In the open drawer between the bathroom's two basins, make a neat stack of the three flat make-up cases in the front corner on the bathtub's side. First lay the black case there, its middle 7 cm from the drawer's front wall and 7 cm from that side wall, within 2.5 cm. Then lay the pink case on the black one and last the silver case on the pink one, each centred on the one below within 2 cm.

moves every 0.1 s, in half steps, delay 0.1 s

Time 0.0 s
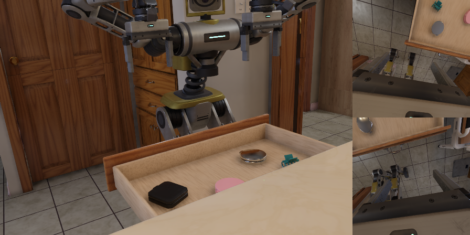C517 R480530469500600500412500452110e423479513 L562530483500600500412500452110e613485533

hold
R499510496497500499500
R494524489492500496500
R492544473485496492500
R489566457479494488495
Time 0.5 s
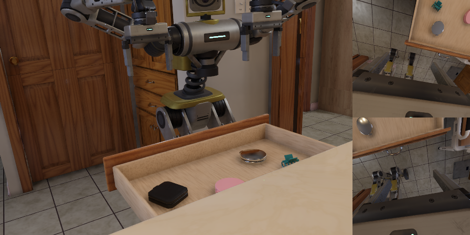C517 R480533467502600496412500452110e422481513 L562530483500600500412500452110e613485533

R492580440479492488500
R498580427482488491496
R505574417488484495500
R509568409492482496496
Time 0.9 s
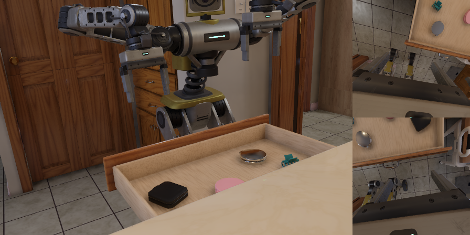C517 R479552452512598483417500444101e418496508 L562530483500600500412500452110e613485533

R506554420497486497500
R504538440500492500500e522654445
R505526455501494502500
R511522457501492502500
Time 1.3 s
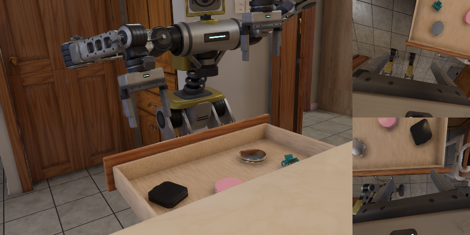C517 R481560439514597483422501437097e420518498 L562530483500600500412500452110e613485533

R509524455501490502496
R511534436501488502500
R513546416501484504497
R517554413503482503500
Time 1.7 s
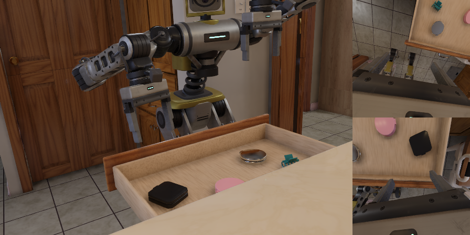C517 R483567427514598485427500431090e430534489 L562530483500600500412500452110e613485533

R516554417503484503497
R514554424501488502500
R513554433499490503500
R510546451
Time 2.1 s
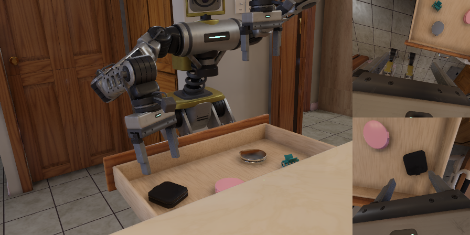C517 R487580408514599489436500423087e450542478 L562530483500600500412500452110e613485533

R507536468498498501500
R502520485
hold
hold
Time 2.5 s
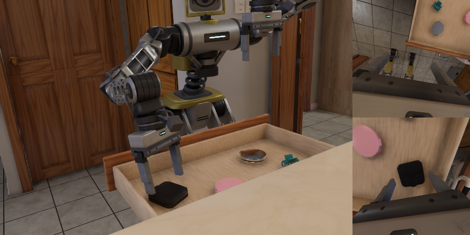C517 R488585404513598489437500422087e454542476 L562530483500600500412500452110e613485533

R500500500500500500500
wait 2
R501510497
R503520497
R503528497
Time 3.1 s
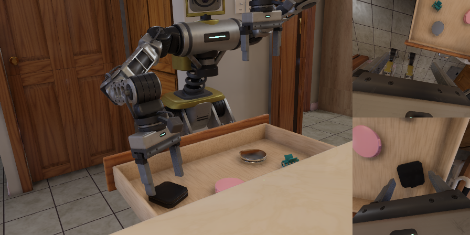C517 R488586403513598489437500422087e454543476 L562530483500600500412500452110e613485533

R503528497
R503526497
R503522497
hold
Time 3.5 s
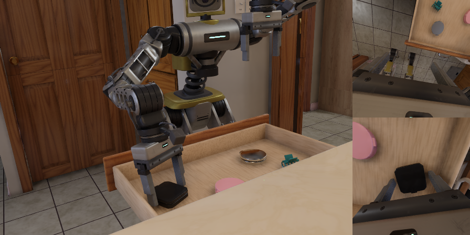C517 R489592403513599489437500422087e456544476 L562530483500600500412500452110e613485533

R500504500
hold
hold
R500500500500500500479
hold
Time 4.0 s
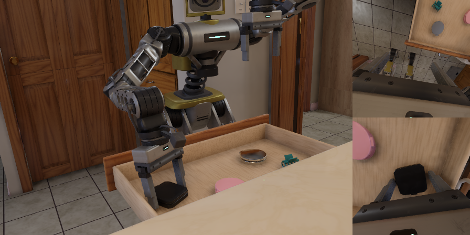C517 R489593403513598489437500422070e456545476 L562530483500600500412500452110e613485533

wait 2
R500496500
R500482500
R497466503500504500500
R492452513499512498500
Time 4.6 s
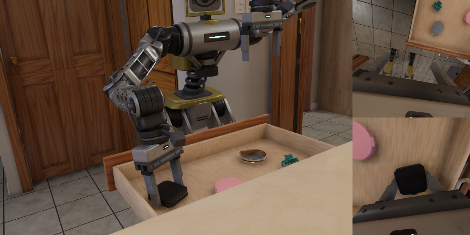C517 R489591403513599489437500422070e456545476 L562530482500600500412500452110e613485533

R485446526499522498500
R477462534500528500500
R474484538502532499500
R476506537502532499500e455498529
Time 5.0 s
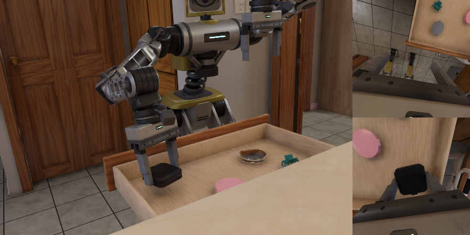C517 R486582407512598486427500432070e449543479 L562530483500600500412500452110e613485533

R477520534500530500500
R483538526500522500500
R487548519502514499500
R493544511502508499500
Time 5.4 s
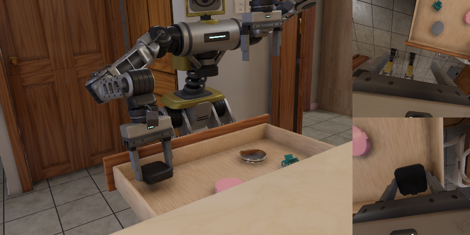C517 R481587415509598485413500450070e439544485 L562530483500600500412500452110e613485533

R497530503
R500516500
hold
hold
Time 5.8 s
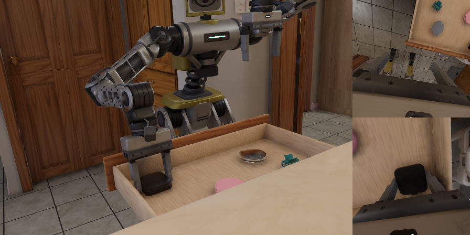C517 R480593416509598485412501452070e439545486 L562530483500600500412500452110e613485533

R500500500500500500515
hold
hold
hold
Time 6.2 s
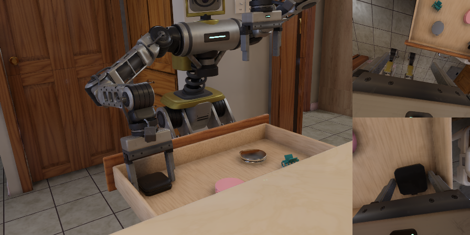C517 R480593416509598485412500452085e439545486 L562530483500600500412500452110e613485533

R500498500
R500484500
R504468499500502500500
R515452495500508500500
R533444492500514500500
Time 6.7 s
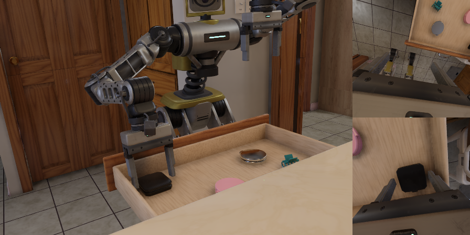C517 R481588416509598485412501453085e439544486 L562530483500600500412500452110e613485533

R553460488500522500500
R569484485501530502500
R574498483501534502500
R574500481500534500500
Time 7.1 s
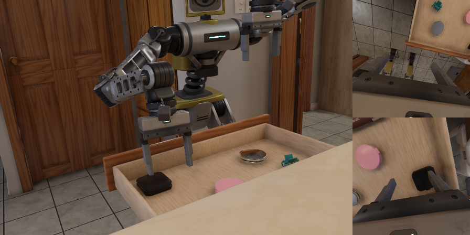C517 R493581413505599484405500470085e448545480 L562530483500600500412500452110e613485533

R574500481498532501500
R574500483498532501500
R574500483500534500500
R574502483500534500500
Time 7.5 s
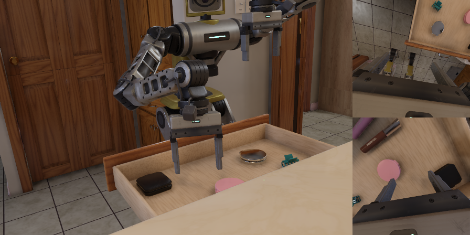C517 R509581409501598483400500495085e463547474 L562530483500600500412500452110e613485533

R570506482500532500500
R562512485500528500500
R542520487500518500500
R522524491498510501500
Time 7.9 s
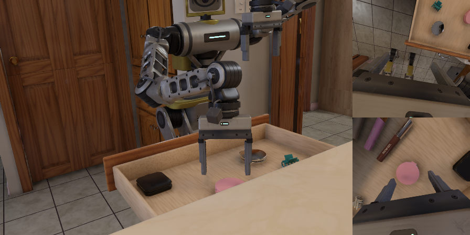C517 R523583406497599484401499517085e480545471 L562530483500600500412500452110e613485533

R508518493
hold
R500500500
hold
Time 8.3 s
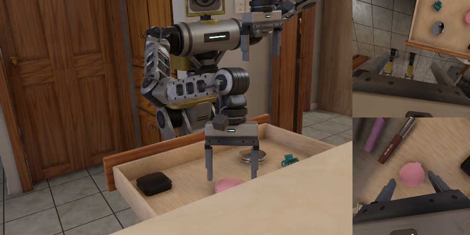C517 R525586405496598483402499520085e484545471 L562530483500600500412500452110e613485533

R498502501
R497514499499500498500
R497526497
R496532495
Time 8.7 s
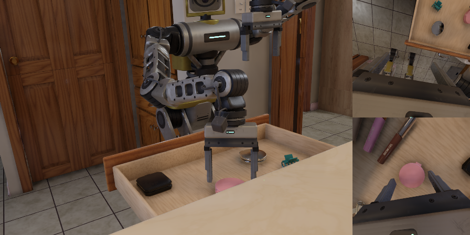C517 R524589405497598483402500520085e483547471 L562530483500600500412500452110e613485533

R498528494
R499516498
hold
hold
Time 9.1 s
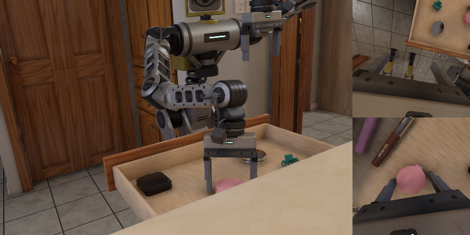C517 R524593404497598483402500520085e484547472 L562530483500600500412500452110e613485533

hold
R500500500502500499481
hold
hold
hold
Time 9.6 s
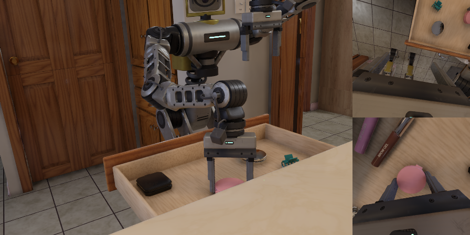C517 R524593404497599483402500520070e484547472 L562530483500600500412500452110e613485533

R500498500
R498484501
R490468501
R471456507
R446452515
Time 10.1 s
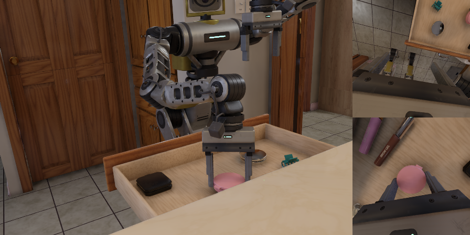C517 R523588404497599483402500520070e483547471 L562530483500600500412500452110e613485533

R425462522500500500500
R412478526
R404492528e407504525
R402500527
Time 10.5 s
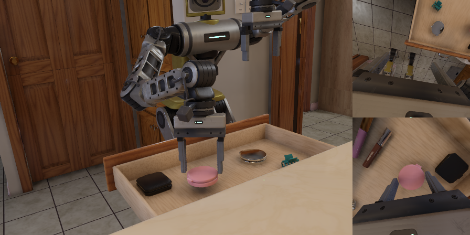C517 R506581409497598483402501520071e469548473 L562530483500600500412500452110e613485533

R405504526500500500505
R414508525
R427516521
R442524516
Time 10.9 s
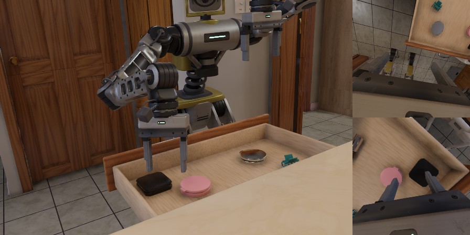C517 R486582414497598482402501520066e450548480 L562530483500600500412500452110e613485533

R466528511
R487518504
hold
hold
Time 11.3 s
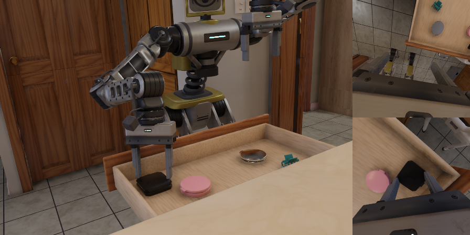C517 R480587416497598483402501520066e443548485 L562530483500600500412500452110e613485533

R502500499500500500503
R510496497502506499500
R521492493504512499505
R539492490508520498500
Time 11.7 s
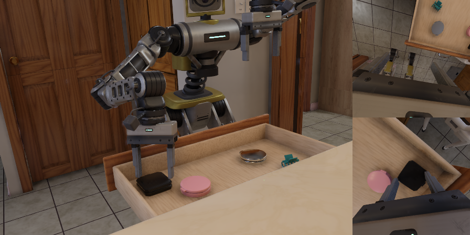C517 R482586415497599484403501522074e444548484 L562530483500600500412500452110e613485533

R552494486511526496505
R560498483511530496500
R562500483511532496506
R562502485511532496500
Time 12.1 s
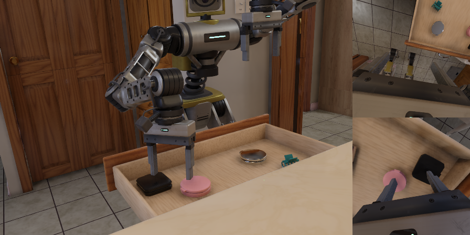C517 R494585412497600493410500544085e460549476 L562530483500600500412500452110e613485533

R558504484511528494500
R544506488507522496500
R529506491503514497500
R515504495501508497500
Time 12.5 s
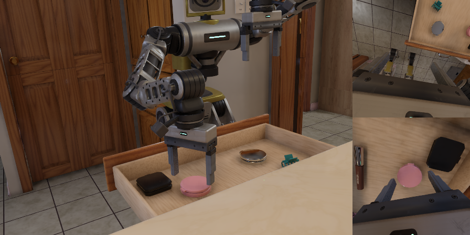C517 R504586410499600500419500559085e472547472 L562530483500600500412500452110e613485533

R506500498499502498503
R500500500500500500500
hold
hold
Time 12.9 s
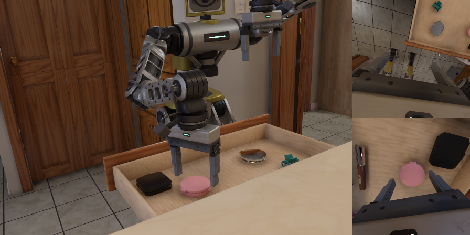C517 R505587409500600500420500560088e473547472 L562530483500600500412500452110e613485533

hold
R496512501
R497526503
R496532501
R498528501
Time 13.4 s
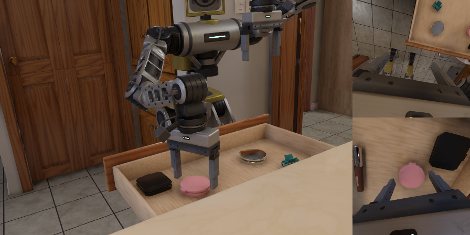C517 R505589410500600500420500560088e472548473 L562530483500600500412500452110e613485533

R500518500
hold
hold
hold
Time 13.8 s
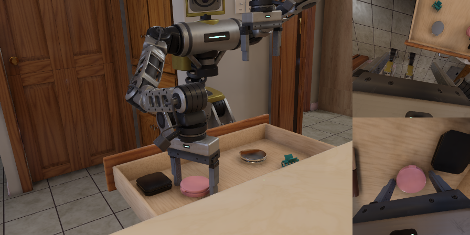C517 R504593410500600500420500559088e472549473 L562530483500600500412500452110e613485533

R500498500500500500478
hold
hold
hold
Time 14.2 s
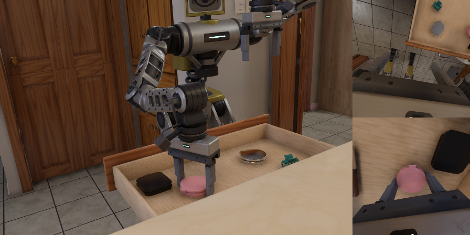C517 R504593410500600500420500559070e472549473 L562530483500600500412500452110e613485533

R500492500
R500478500
R492462502499496498500
R481446506499490498500
R461450510500484500500
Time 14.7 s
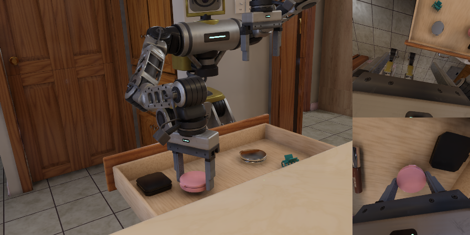C517 R503587410500600500418501558070e470547473 L562530483500600500412500452110e613485533

R442470516501476502500
R427490521503470501500
R422500520502468499500
R432510517500472500500
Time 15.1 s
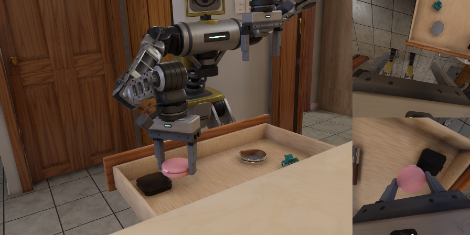C517 R490581413500600500409500541070e457547476 L562530483500600500412500452110e613485533

R448524514500478500500
R465532509500486500500
R482530503500494500500
R496520501
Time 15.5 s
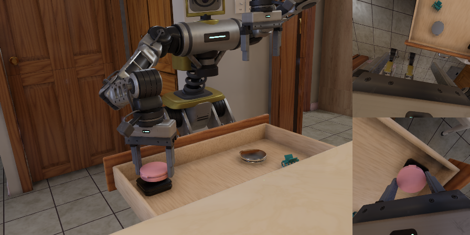C517 R480587416500600500404500528070e451548480 L562530483500600500412500452110e613485533

hold
hold
hold
R500500500500500500515
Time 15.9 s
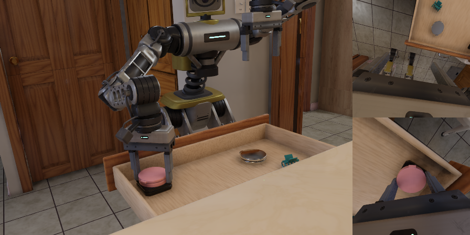C517 R480588416500600500404500528070e451548480 L562530483500600500412500452110e613485533

hold
hold
hold
R501490502
R503474501
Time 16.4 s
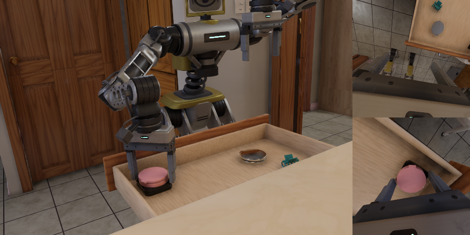C517 R480588416500600500404500528085e450548480 L562530483500600500412500452110e613485533

R514460504500498500500e500484492
R536452514e500476487
R560458523500496500500e502476487
R582478533500494500500e508478485
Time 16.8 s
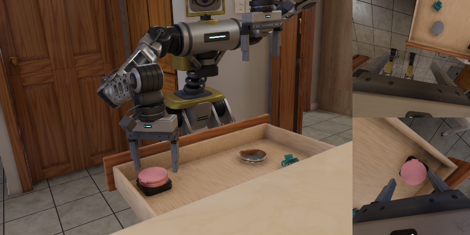C517 R484581417500600500404500527085e450545479 L562530483500600500412500452110e613485533

R596496537500492500500e514482485
R601502540500492500500e526486481
R599500540502492499500e534490481
R599500540501494497500e542496480
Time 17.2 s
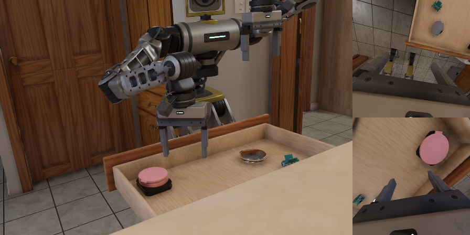C517 R505578426499600500402500521085e456541474 L562530483500600500412500452110e613485533

R598500538499494498500e550498480
R598500538500492500500e555496481
R598500538500492500500e559494481
R598500538500492500500e567500485
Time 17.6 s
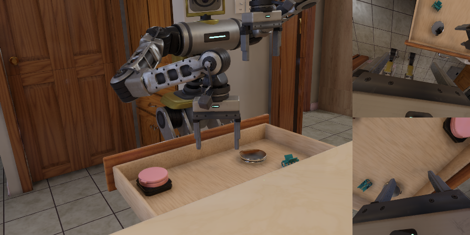C517 R526578435500600500401500516085e468540470 L562530483500600500412500452110e613485533

R591508536502494499503e567508492
R579522532501494497500e560514498
R557534522499496498500e540516502
R529538512
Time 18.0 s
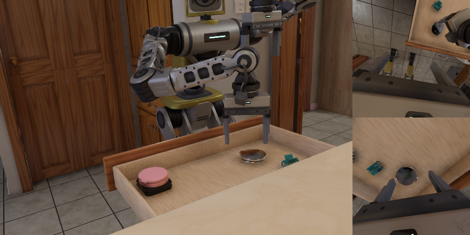C517 R543580442500600500401500512088e478541469 L562530483500600500412500452110e613485533

R508530504
R500514500
R500504500
hold
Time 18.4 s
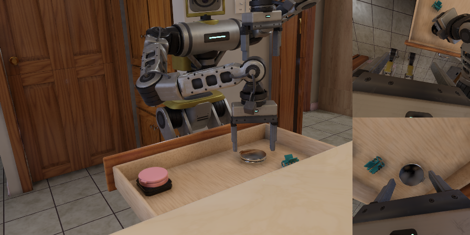C517 R547586444500600500401500511088e481544470 L562530483500600500412500452110e613485533

hold
R500506500
R498514501
R498522501
R498526501
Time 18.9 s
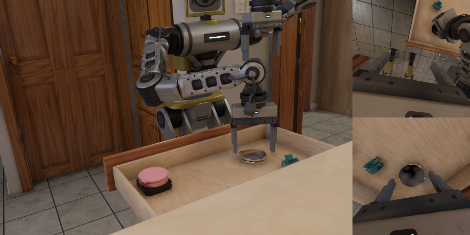C517 R547588444500600500401500511088e480545470 L562530483500600500412500452110e613485533

R498524501
R500518500
R500510500
hold
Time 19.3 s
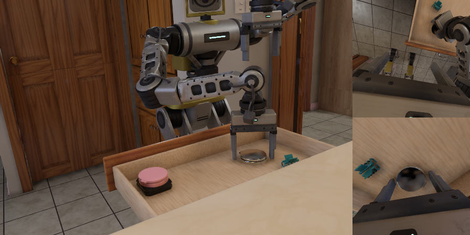C517 R546592444500600500401500511088e480546471 L562530483500600500412500452110e613485533

hold
hold
R500500500501500502478
hold
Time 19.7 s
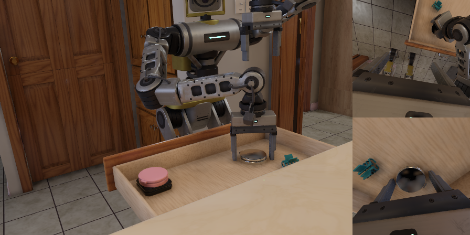C517 R546593444500600500401500511082e480547471 L562530483500600500412500452110e613485533

hold
hold
R500492500
R497474499
R486454494
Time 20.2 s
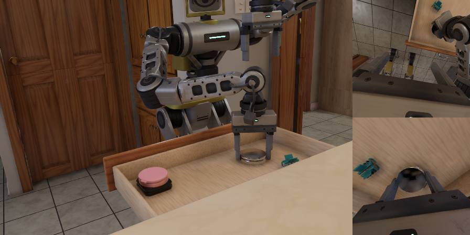C517 R546592444499600500401499511070e480546471 L562530483500600500412500452110e613485533

R466440486
R442444476
R421458468
R409476464
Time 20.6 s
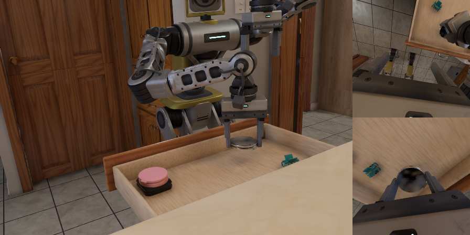C517 R535580439500600500401500511070e472541470 L562530483500600500412500452110e613485533

R402492462
R399500460e430482516
R399500458e434478517
R399500458
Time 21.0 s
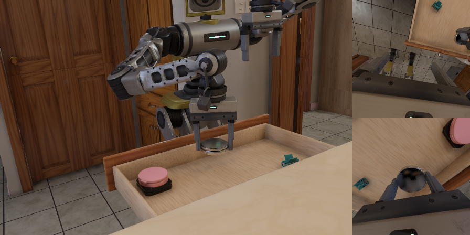C517 R516578431500600500401500511070e460538472 L562530483500600500412500452110e613485533

R399500460
R401502460
R406502462
R414506466
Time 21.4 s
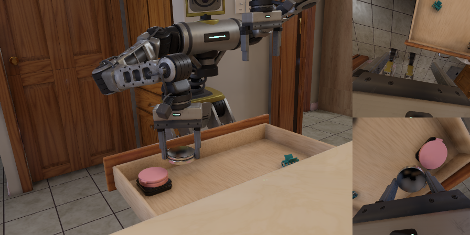C517 R492579421500600500401500511070e447534476 L562530483500600500412500452110e613485533

R423512470
R445518478
R471522488
R490518495
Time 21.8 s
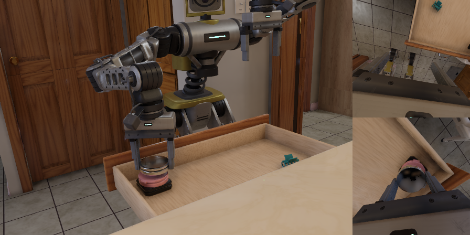C517 R480582416500600500401500511070e444534478 L562530483500600500412500452110e613485533

R497510499
hold
hold
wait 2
R500500500500500500515
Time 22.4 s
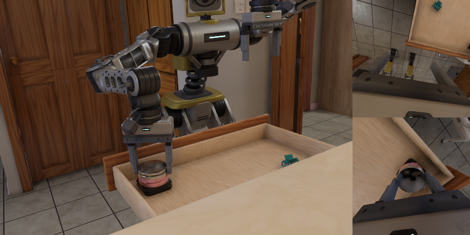C517 R480584416499600500401499511070e444534478 L562530483500600500412500452110e613485533

hold
hold
hold
R500496500
R500482500
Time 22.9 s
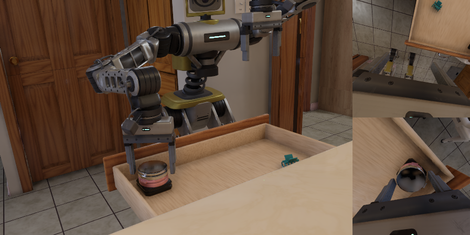C517 R480584416499600500401499511085e444534478 L562530483500600500412500452110e613485533

R500464500499500498503
R499442503
R497424505500500500514
R492416515
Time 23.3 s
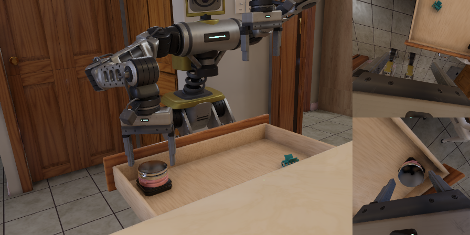C517 R480576416500600500401500511088e443532478 L562530483500600500412500452110e613485533

R486420523500500500509
R486438523
R491458518
R495480510
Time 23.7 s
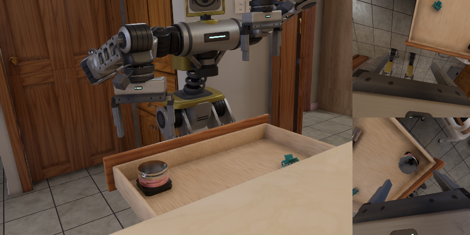C517 R478560420500600500401500511110e441527478 L562530483500600500412500452110e613485533

hold
R500500500
hold
hold
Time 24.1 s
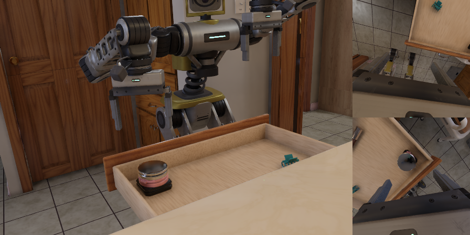C517 R477557422500600500401500511110e440526479 L562530483500600500412500452110e613485533

hold
hold
hold
hold
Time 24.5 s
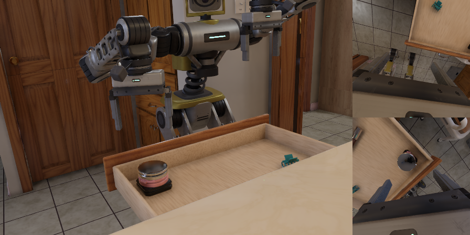C517 R477557421500600500401500511110e440526479 L562530483500600500412500452110e613485533

hold
hold
hold
hold
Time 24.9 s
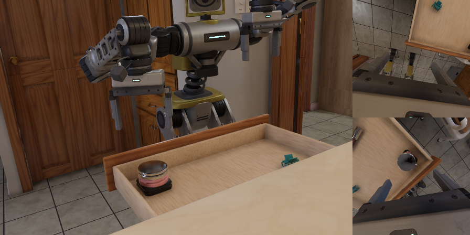C517 R477557421500600500401500511110e440526479 L562530483500600500412500452110e613485533

done
